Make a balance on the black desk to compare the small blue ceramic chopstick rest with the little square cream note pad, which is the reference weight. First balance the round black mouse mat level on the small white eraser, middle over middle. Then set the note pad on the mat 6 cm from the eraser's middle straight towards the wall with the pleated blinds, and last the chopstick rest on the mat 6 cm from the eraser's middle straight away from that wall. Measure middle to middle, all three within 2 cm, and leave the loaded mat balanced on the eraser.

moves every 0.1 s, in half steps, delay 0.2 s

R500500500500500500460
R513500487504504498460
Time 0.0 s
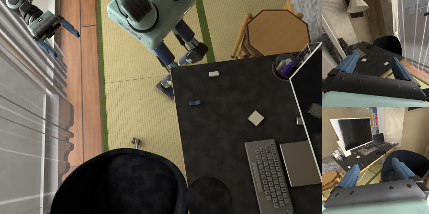C570 R411701381576513437437496423094e409685479 L583712437457509410418538543094e556668527

R533502468510508493464
R558502446518514486500
R576504430524520481500
R586504418528522479500
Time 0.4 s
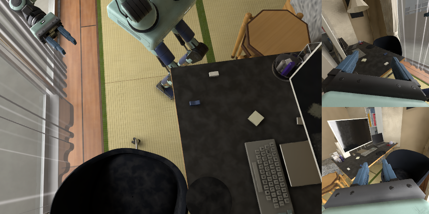C570 R417702376574514434433503425040e412682478 L583712437457509410418538543094e556668527

R591504414527524477500
R591504414527524477500
R590506416528524479500
R588506417528524479500
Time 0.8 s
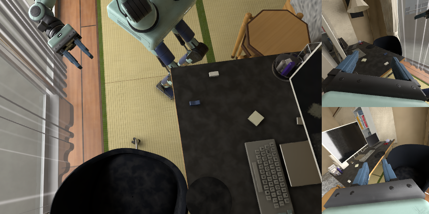C570 R433702360566516427425525438040e419673471 L583712437457509410418538543094e556668527

R590508416528524479500
R590512416527524477500
R590518416527524477500e520482438
R588522417527524477500e518486430
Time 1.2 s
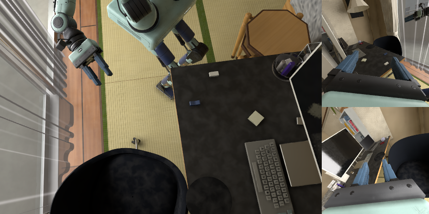C570 R450704345557522421422545456040e426667461 L583712437457509410418538543094e556668527

R589526419527524477500e521488422
R587532420528522479500e529488416
R587536420528522479500e541490409
R585540421526522480500
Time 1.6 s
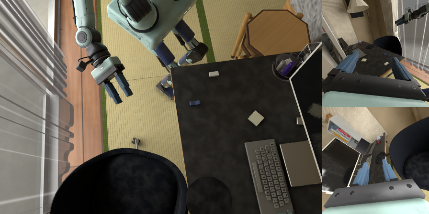C570 R466709329549529418425562477040e431664447 L583712437457509410418538543094e556668527

R586544423526524480500
R585548423523522479500
R583552424523522479500
R581556425524522481500
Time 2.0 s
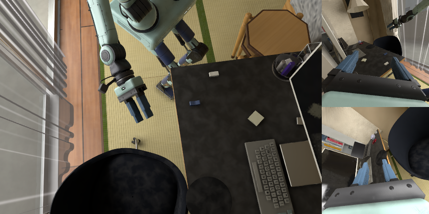C570 R482718315541537417432573499040e443663430 L583712437457509410418538543094e556668527

R581560425524522481500
R580562428524520481500
R578564429521520480500
R571560432520518483500
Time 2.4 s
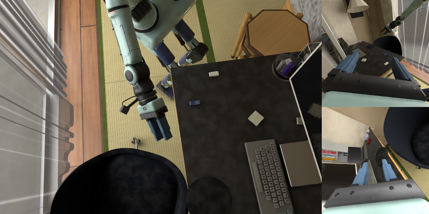C570 R497729302535546418442579520040e459667413 L583712437457509410418538543094e556668527

R566554440519516484500
R557548444517516485500
R556546447515516486500e511558434
R556546447516514487500e506566432
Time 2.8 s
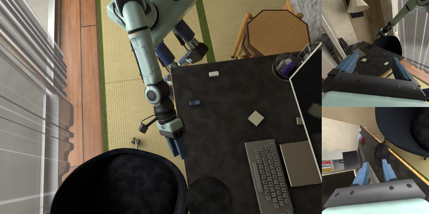C570 R510740290531553421454581536040e469676400 L583712437457509410418538543094e556668527

R553546446515516486500e509574433
R558550446517514485500e520582434
R560552447517516485500
R554546452516514487500
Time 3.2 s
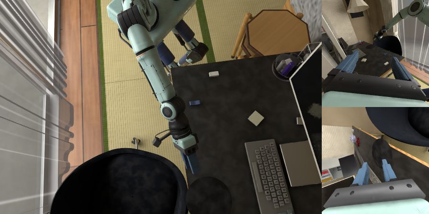C570 R520750281529559424465580549040e471690387 L583712437457509410418538543094e556668527

R546540463512510489500
R533526472509508491500
R522518482506506495500
R512510489
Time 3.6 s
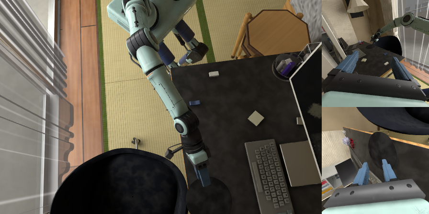C570 R529758273528564428475577559040e477705379 L583712437457509410418538543094e556668527

hold
hold
hold
R502502499
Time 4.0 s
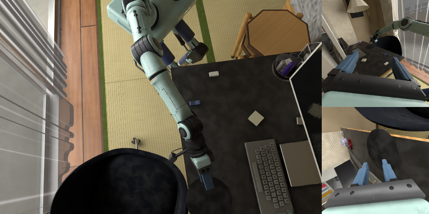C570 R531759272527564429477576560040e479708378 L583712437457509410418538543094e556668527

R504520494
R504538491
R505550488
R504542489
R503534492
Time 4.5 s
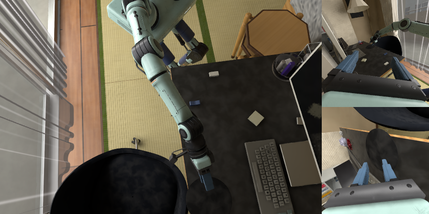C570 R531763270527565429477576560040e480712377 L583712437457509410418538543094e556668527

R501522497
R500512500
R500506500
hold
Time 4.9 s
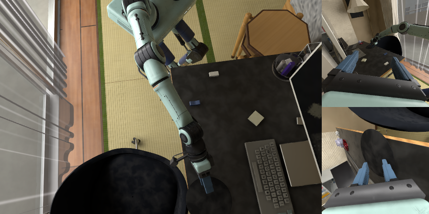C570 R532769269527564428477577560040e481716376 L583712437457509410418538543094e556668527

hold
R491504522
R482504545
R474504567
R468506574
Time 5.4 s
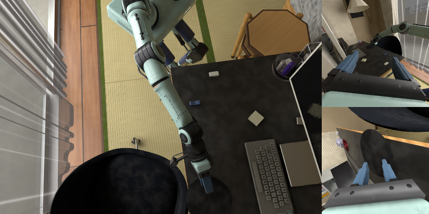C570 R531769271527564428477577560040e479710377 L583712437457509410418538543094e556668527

R468506570
R471506562
R475508557503500501500
R476508559
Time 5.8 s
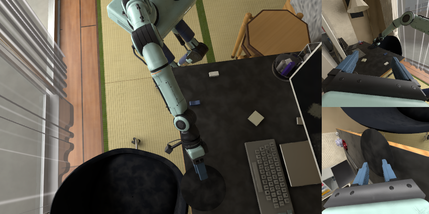C570 R526769283528564428477577559040e482694386 L583712437457509410418538543094e556668527

R475506562e549460552
R473506561e536464549
R471506557e524470542
R477492548
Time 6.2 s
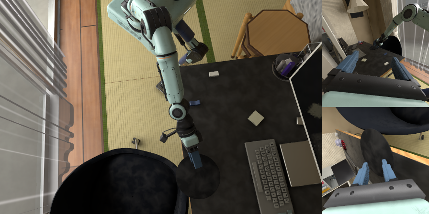C570 R521769294528564428477577559040e491686396 L583712437457509410418538543094e556668527

R485464528500498500500
R487450509495492494500
R476462501487482488500
R464488500480474483500
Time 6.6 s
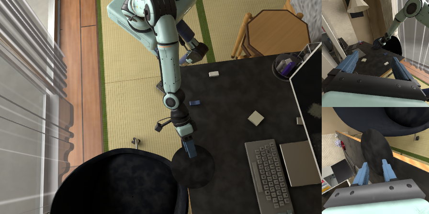C570 R517765301529563428477577559040e488680401 L583712437457509410418538543094e556668527

R460504500477470480500
R457510499475470477500
R458512501475468477500
R458514501475468477500
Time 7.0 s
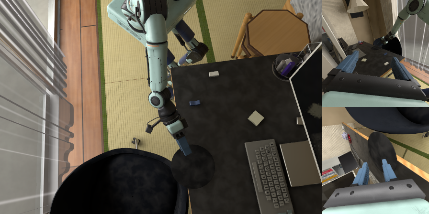C570 R511763301546550427478586545040e485682397 L583712437457509410418538543094e556668527

R459514503476468479500
R459514503476468479500
R462516506476468479500
R467522506476470479500e479590441
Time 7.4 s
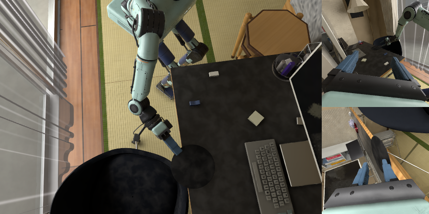C570 R503765302566531432483595527040e482693387 L583712437457509410418538543094e556668527

R476526506476472479500
R485530505479476481500
R492532506483480484500
R498528505487484488500
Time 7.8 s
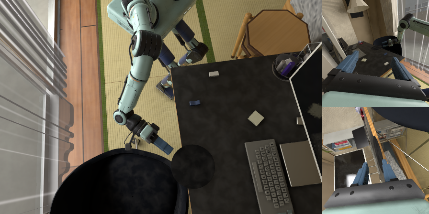C570 R497769303581511443492599509040e477709377 L583712437457509410418538543094e556668527

R502522504491488491500
R503514501495492494500
hold
hold
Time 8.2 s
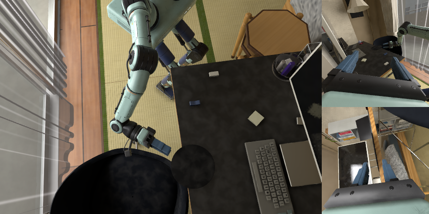C570 R497774303587501451499600501040e474719374 L583712437457509410418538543094e556668527

hold
R512500492
R523500484
R534500478
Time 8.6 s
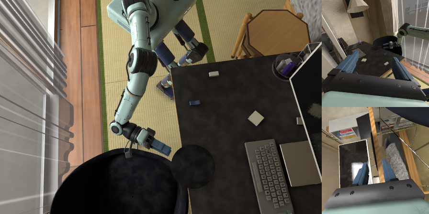C570 R497775303588500452500600500040e474720373 L583712437457509410418538543094e556668527

R534500478
R532500479e516510501
R529500481
R520500487
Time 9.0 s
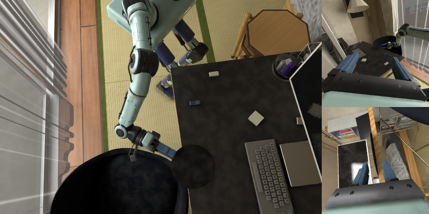C570 R503775299588500452500600500040e476721373 L583712437457509410418538543094e556668527

hold
hold
R498500501500500500460
hold
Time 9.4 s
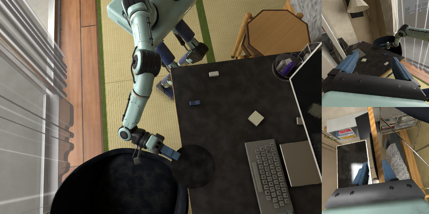C570 R506775297588500452500600500040e478722374 L583712437457509410418538543094e556668527

hold
R500500500
R500496500
R501472502500494504500
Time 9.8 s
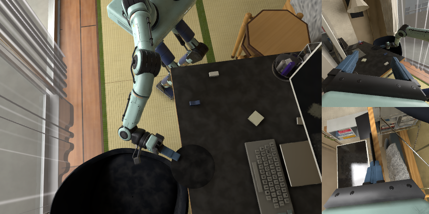C570 R506775297588500452500600500001e477722374 L583712437457509410418538543094e556668527

R502442504500488509500
R505410509500480513500e499440516
R508398521501474515500e500432522
R518406549500468518500e507426528
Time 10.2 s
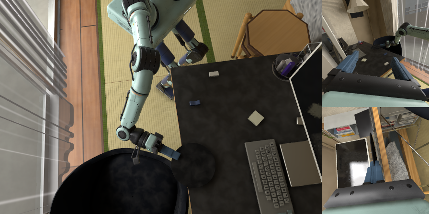C570 R506766298591504458495600500001e477715375 L583712437457509410418538543094e556668527

R529430579501466520500e512420537
R538460606501468520500e522422543
R542482618501470520500e524426546
R543494624500470518500e521430550
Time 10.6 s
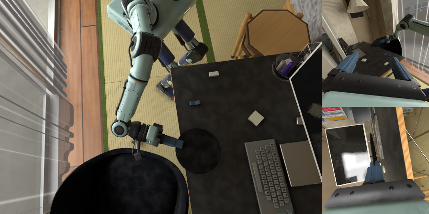C570 R511752311596516477483599499001e479701382 L583712437457509410418538543094e556668527

R543498624502470517500e515432551
R544498626502468517500e507434555
R542496627502468517500e500434558
R542496627500468518500e492436560
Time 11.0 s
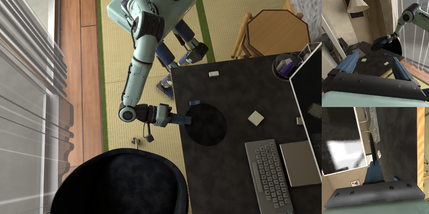C570 R519751334596528495472596496001e482687391 L583712437457509410418538543094e556668527

R541498625500470518500e482438563
R541498625500470518500e471442562
R540498623502470517500e458446559
R536496614502472517500e449454550
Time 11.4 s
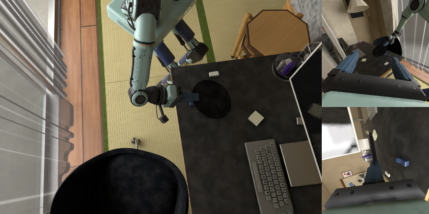C570 R526750357591538513463592490001e479676403 L583712437457509410418538543094e556668527

R532496603501474515500e447464541
R526496586500480513500
R521498568501484511500
R515498546501488506500
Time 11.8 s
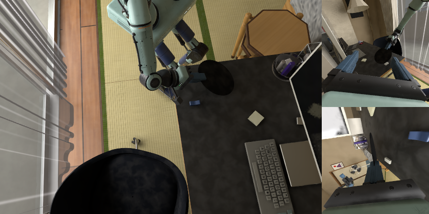C570 R533749376584547527456588483001e469668411 L583712437457509410418538543094e556668527

R509498531500492504500
R506498517501496502500
R503498510
R502500504500498500500
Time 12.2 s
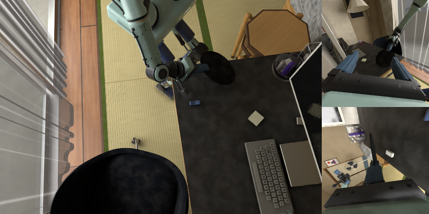C570 R535749383580550532454587481001e464667413 L583712437457509410418538543094e556668527

hold
R500500500
hold
hold
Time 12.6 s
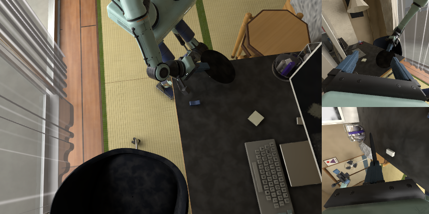C570 R535749384580550533454587481001e465667413 L583712437457509410418538543094e556668527

R500516500
R501530502
R501540502
R501536502500500500539
R500524500
hold
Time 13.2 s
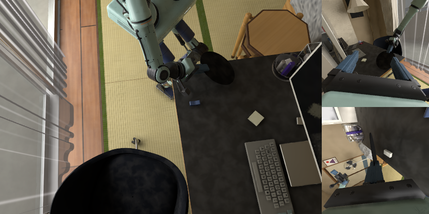C570 R535754384580550533454587481004e472669411 L583712437457509410418538543094e556668527

hold
R500502500
R497514499
R494528496
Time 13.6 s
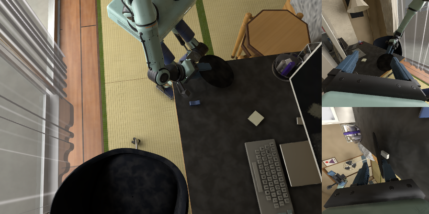C570 R535756384580550533454587481040e474669411 L583712437457509410418538543094e556668527

R491538496
R491538496
R492536497
R492534497
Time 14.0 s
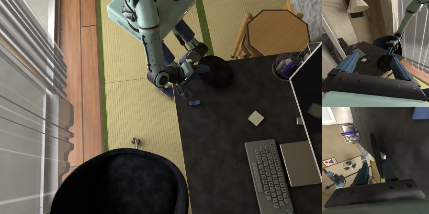C570 R534762384580550533454586481040e480672408 L583712437457509410418538543094e556668527

R492528497
R489522496e523516488
R486512494
R480504492
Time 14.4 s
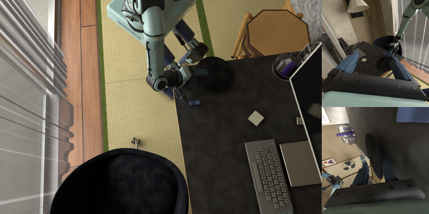C570 R532767383580550533454587481040e485676405 L583712437457509410418538543094e556668527

R477500489
R475500490
R478500491
R480500492
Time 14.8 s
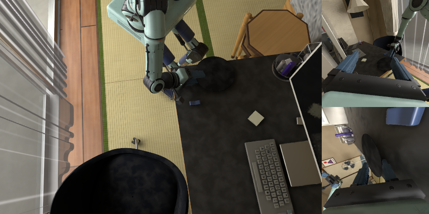C570 R529768382580550533454587481040e485677404 L583712437457509410418538543094e556668527

hold
hold
R500500500
hold
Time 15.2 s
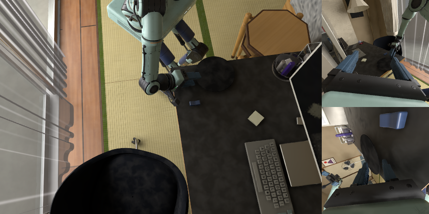C570 R525768380580550533454586481040e485677403 L583712437457509410418538543094e556668527

hold
R494472496
R492446493498500501500
R507434478489500505500
R532448466479500511531
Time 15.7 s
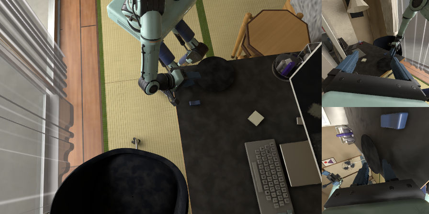C570 R525764380580550532453586480040e481674405 L583712437457509410418538543094e556668527

R558472455468500516500
R571494450464500518500
R578506449461500520500
R579508449460500518500e548502516
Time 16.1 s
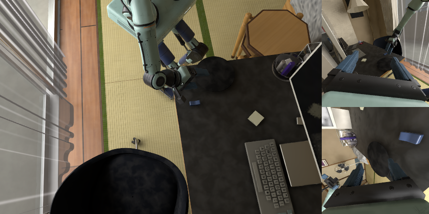C570 R533758372575562523446577466071e475669411 L583712437457509410418538543094e556668527

R579508449460500518500
R577508448460500518500
R577508448461500520500
R577508448461500520500
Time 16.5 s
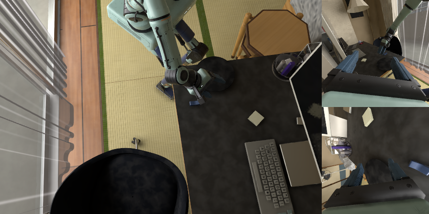C570 R548759362566575506438559448071e485670414 L583712437457509410418538543094e556668527

R579508449461500520500
R579508449460500518500
R577508448460500518500
R574506447462500517500
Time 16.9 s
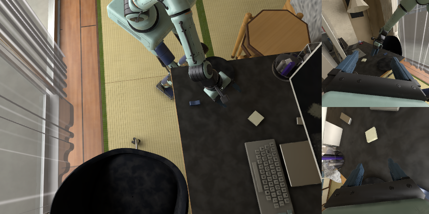C570 R563760353556582486432536436071e499674418 L583712437457509410418538543094e556668527

R568504452464500518500
R561504458468500516500
R552504465473500514500
R539504471479500508500
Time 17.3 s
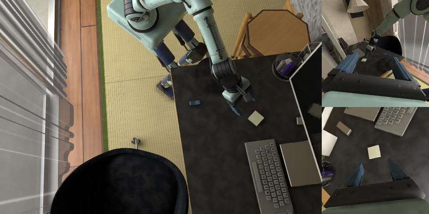C570 R576761344547582467430512430071e514683423 L583712437457509410418538543094e556668527

R528502479485500505500
R518500486489500505500
R510500493495500503500
hold
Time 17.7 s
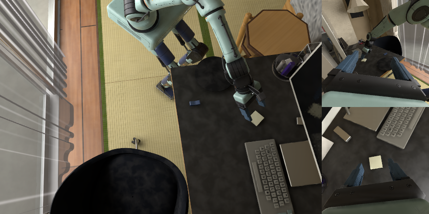C570 R582761339543580458429501429071e521689425 L583712437457509410418538543094e556668527

hold
hold
R504516496
R513532491
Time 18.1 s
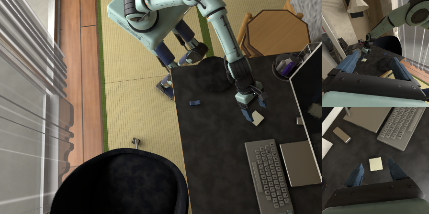C570 R582761339542580458429500429071e522689425 L583712437457509410418538543094e556668527

R518546486
R519546488
R513542491
R508532494
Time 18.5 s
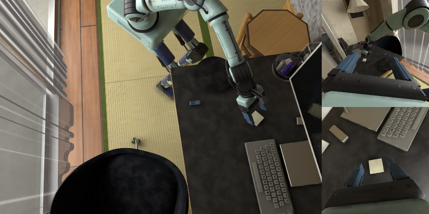C570 R585768337542580458429500429071e524694422 L583712437457509410418538543094e556668527

R504518496
hold
hold
R501500502500500500460
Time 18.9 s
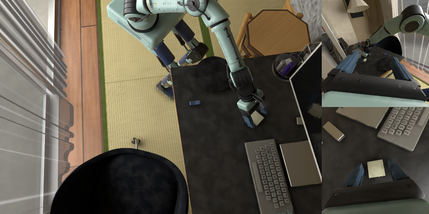C570 R586773336542580458429500429071e525697420 L583712437457509410418538543094e556668527

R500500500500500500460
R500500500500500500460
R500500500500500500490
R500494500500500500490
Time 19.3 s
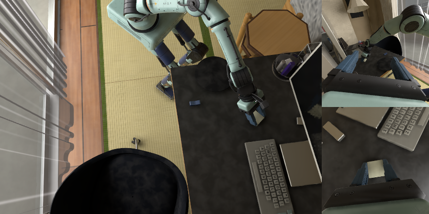C570 R586773336542580458429500429044e526697420 L583712437457509410418538543094e556668527

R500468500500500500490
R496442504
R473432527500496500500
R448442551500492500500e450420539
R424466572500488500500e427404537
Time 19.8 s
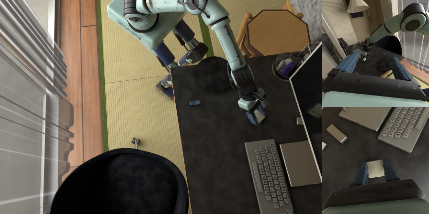C570 R586766337543580458429500429044e523692423 L583712437457509410418538543094e556668527

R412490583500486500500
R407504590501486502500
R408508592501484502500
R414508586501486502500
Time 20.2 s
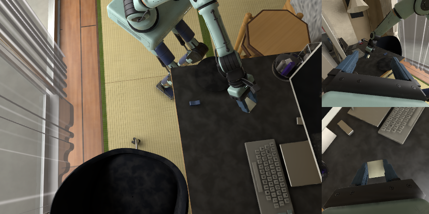C570 R572760350546579461435500424045e507674428 L583712437457509410418538543094e556668527

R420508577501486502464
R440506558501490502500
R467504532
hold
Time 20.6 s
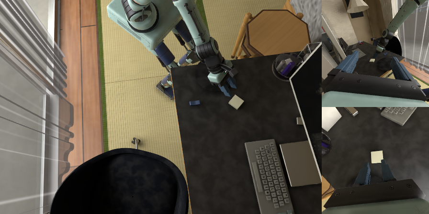C570 R556761365549580465442500418016e486665427 L583712437457509410418538543094e556668527

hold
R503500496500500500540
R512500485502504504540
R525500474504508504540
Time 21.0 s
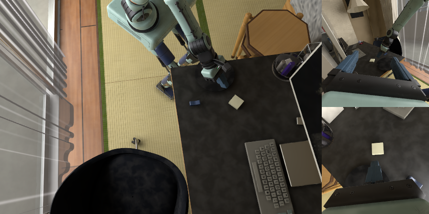C570 R554761368549580466443500418000e485664427 L583712437457509410418538543094e556668527

R537502463506510508531
R540502460506510508500
R536502464506510508500
R528502470505508506500
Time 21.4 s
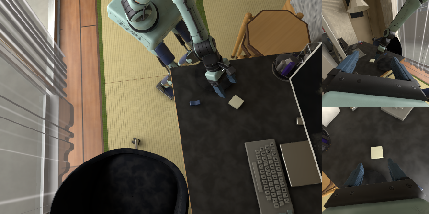C570 R559762363545583466439500420071e499669432 L583712437457509410418538543094e556668527

R520502478504506504500
R515500486502504504500
hold
R503500496
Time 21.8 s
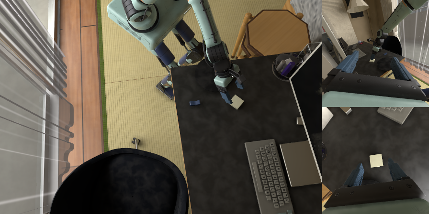C570 R564762358540586467436500423071e509674433 L583712437457509410418538543094e556668527

hold
hold
hold
R504516496
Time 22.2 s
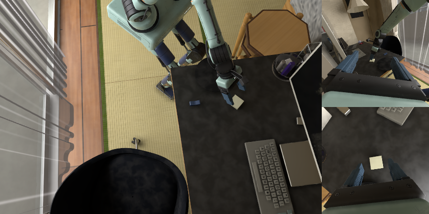C570 R564762357539586467435500424071e510674433 L583712437457509410418538543094e556668527

R509532491500502500500
R513544487
R513546487
R510540488
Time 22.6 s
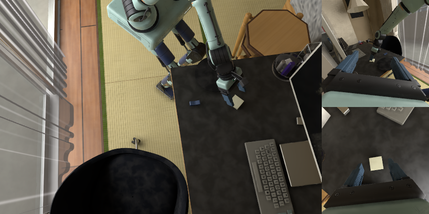C570 R565766356539586466435500424071e512677431 L583712437457509410418538543094e556668527

R507532492
hold
R502508499
hold
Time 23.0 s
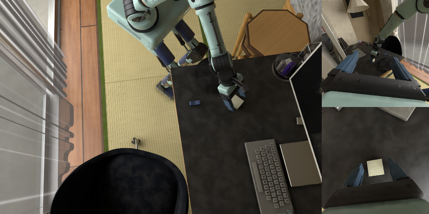C570 R567773354539586466434500424071e514680427 L583712437457509410418538543094e556668527

R498500501500500500460
R498500501500500500460
R500500500500500500460
R500500500500500500490
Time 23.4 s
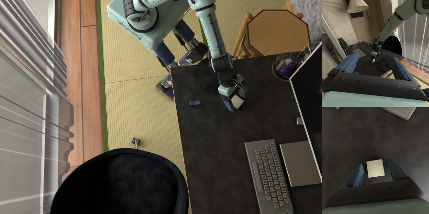C570 R567773354539586466434500424050e514680427 L583712437457509410418538543094e556668527

R500496500500500500490
R500472500500500500490
R496446504500502500500
R475438526500508500500
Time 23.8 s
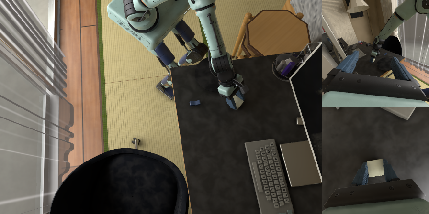C570 R567772354539586466434500424044e514680428 L583712437457509410418538543094e556668527

R449450550500516500500
R434472565500520500500
R432490564501522502500
R439500556501518502500
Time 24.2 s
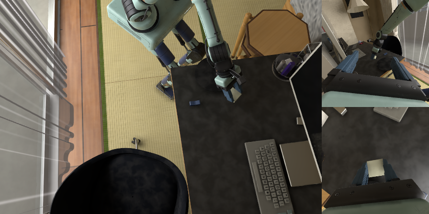C570 R560762361537585463429500430044e508672439 L583712437457509410418538543094e556668527

R449504546501516502500
R464502534500512500500
R474502524500508500500
hold
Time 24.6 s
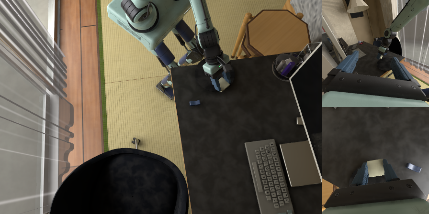C570 R550762371532586460422500438044e503668448 L583712437457509410418538543094e556668527

hold
R500500500
R500500500
hold
R500504500
R500520500
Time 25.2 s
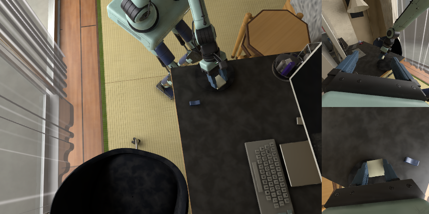C570 R548762372531586459421500439044e502667450 L583712437457509410418538543094e556668527

R500538500
R500540500
R500532500500500500521
hold
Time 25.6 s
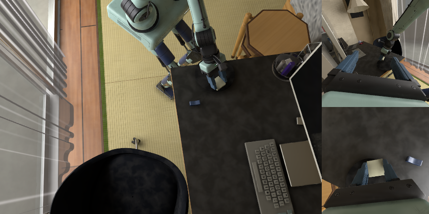C570 R548767372531586459421500439044e502668445 L583712437457509410418538543094e556668527

hold
hold
R500500500
hold
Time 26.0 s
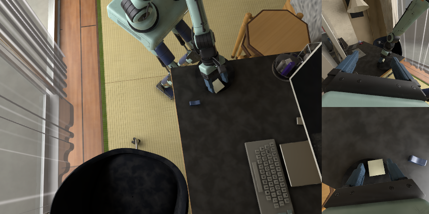C570 R548769372531586459421500439065e502668443 L583712437457509410418538543094e556668527

hold
R496476504
R490452507500502500500
R474440502501510502500
R458446488503522501505
R446470469503532501500
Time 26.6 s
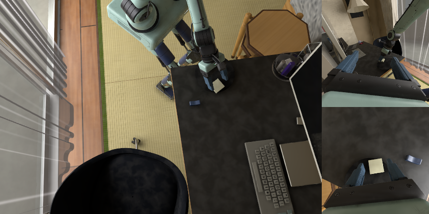C570 R546763373531586459420500441065e502667451 L583712437457509410418538543094e556668527

R441492458503538501500
R438510453504538503500
R441512454504538503500
R445512458504534503500e548534493
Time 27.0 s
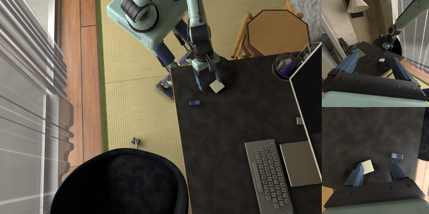C570 R536759366520587455408501460070e507670455 L583712437457509410418538543094e556668527

R453510465503532501500e546534494
R461508473503526501500e539530494
R470506477501520502500e532526493
R478504482501514502500e527522495
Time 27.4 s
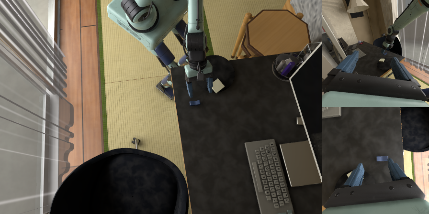C570 R527761359510588454402501480070e515676453 L583712437457509410418538543094e556668527

R486504489e521520498
R493502495500504500500e511512499
R497502499500502500500
hold
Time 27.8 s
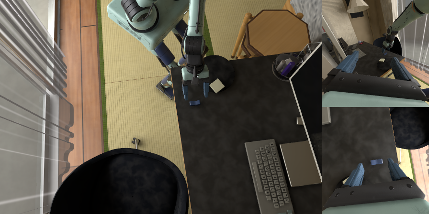C570 R523762357506588454401500486070e519680453 L583712437457509410418538543094e556668527

hold
hold
R499516494
R500532487500502500500
R500544482500504500500
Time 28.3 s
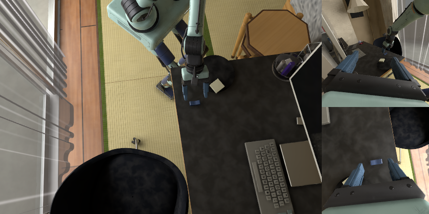C570 R523763357506588453401500487070e519680452 L583712437457509410418538543094e556668527

R502546481
R502540486500502500500
R499530489
R500516496
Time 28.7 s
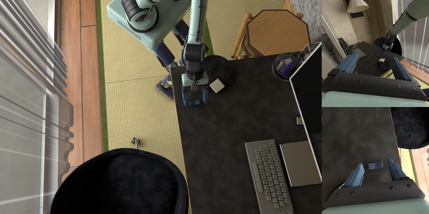C570 R523771353505588453401500489070e521682446 L583712437457509410418538543094e556668527

hold
R500502500
R500500500500500500460
R500500500500500500460
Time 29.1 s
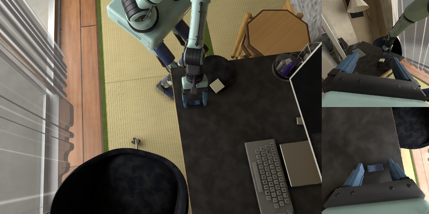C570 R523773353505588453401500489070e521682444 L583712437457509410418538543094e556668527

R500500500500500500460
R500500500500500500490
R500496500500500500490
R500470500500500500490
R502442504500498500500
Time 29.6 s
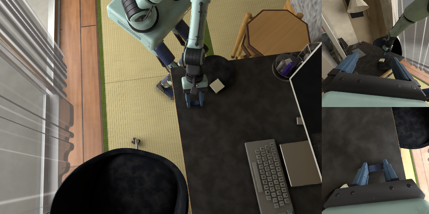C570 R523773353505588453401500489043e521682444 L583712437457509410418538543094e556668527

R510426520500488500500
R518432540500476500500
R527456558500466500500
R530482568500460500500
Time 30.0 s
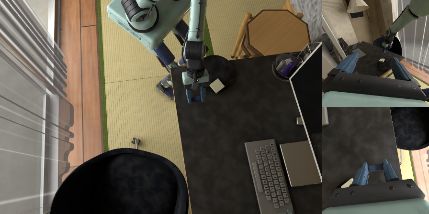C570 R525761356508588454402500482043e518679451 L583712437457509410418538543094e556668527

R533500573500458500500
R534504575500456500500
R534504575500456500500
R534504575502456499500
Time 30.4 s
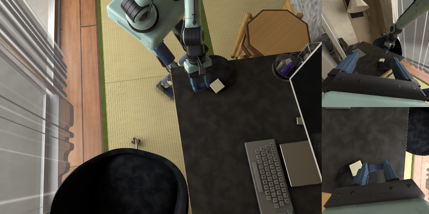C570 R531759369520588457410500457043e507671459 L583712437457509410418538543094e556668527

R534504575502456499500
R534504575500456500500
R534504575500456500500
R531504574501458502500
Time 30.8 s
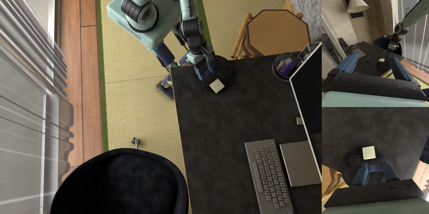C570 R537760383532588465426500433043e496665461 L583712437457509410418538543094e556668527

R528502569501462502500
R525502562500466500500e462484492
R521502550502472499500e466486486
R515502539502478499500
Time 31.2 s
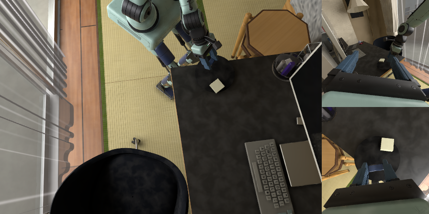C570 R543760396539588474445499416043e489662462 L583712437457509410418538543094e556668527

R511502526502484499500
R509500518500490500500
R505500509500494500500
hold
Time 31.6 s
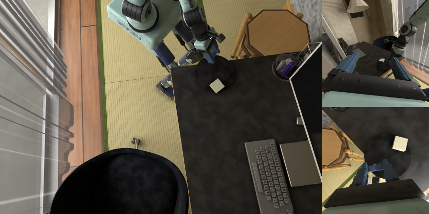C570 R545761402542588479456500410043e485661459 L583712437457509410418538543094e556668527

hold
hold
R499520498
R500536500
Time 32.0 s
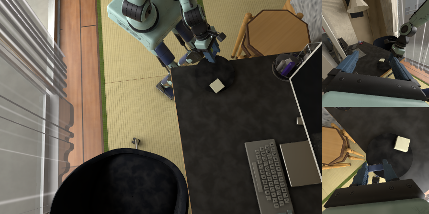C570 R545761403542588480457500410043e485661459 L583712437457509410418538543094e556668527

R499540498
R500530500
R500524500
R500520500500500500521
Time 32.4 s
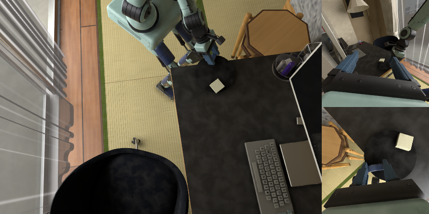C570 R545767403542588480457500410043e485660451 L583712437457509410418538543094e556668527

hold
R500504500
hold
hold
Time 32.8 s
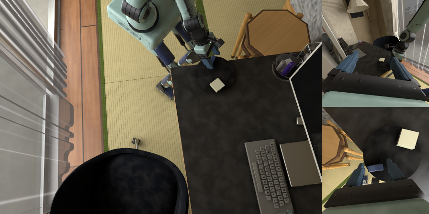C570 R545770402542588480456500410064e484660446 L583712437457509410418538543094e556668527

hold
hold
R495476503
R486448507
R471422514
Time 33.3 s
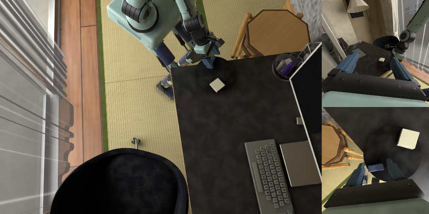C570 R545769403542589480457501410064e484660448 L583712437457509410418538543094e556668527

R460416523e453502611
R446424527e429502590
R439438531e425506578
R441452530e440512571
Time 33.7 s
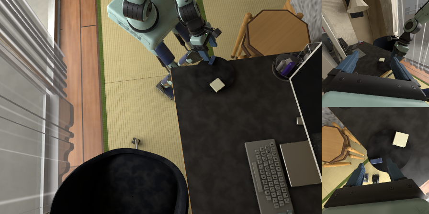C570 R538754406543588480457500410064e477660468 L583712437457509410418538543094e556668527

R451462527e452514560
R464472518e470512547
R475482513e487512536
R488492506
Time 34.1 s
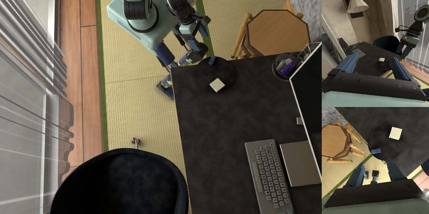C570 R529746412543588480457500410064e466663480 L583712437457509410418538543094e556668527

R495498503
hold
hold
hold
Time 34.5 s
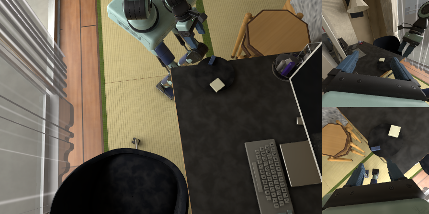C570 R527745412542588480457501410064e466664483 L583712437457509410418538543094e556668527

hold
hold
hold
hold
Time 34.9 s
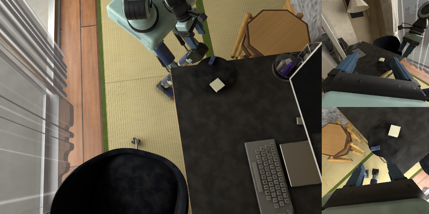C570 R527745412542588480457500410064e466664483 L583712437457509410418538543094e556668527

hold
hold
hold
hold
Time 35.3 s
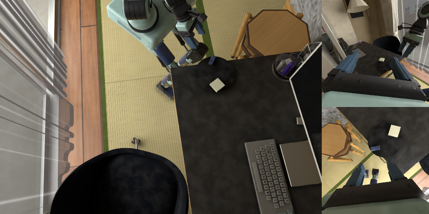C570 R527745412542588480457500410064e466664483 L583712437457509410418538543094e556668527

done
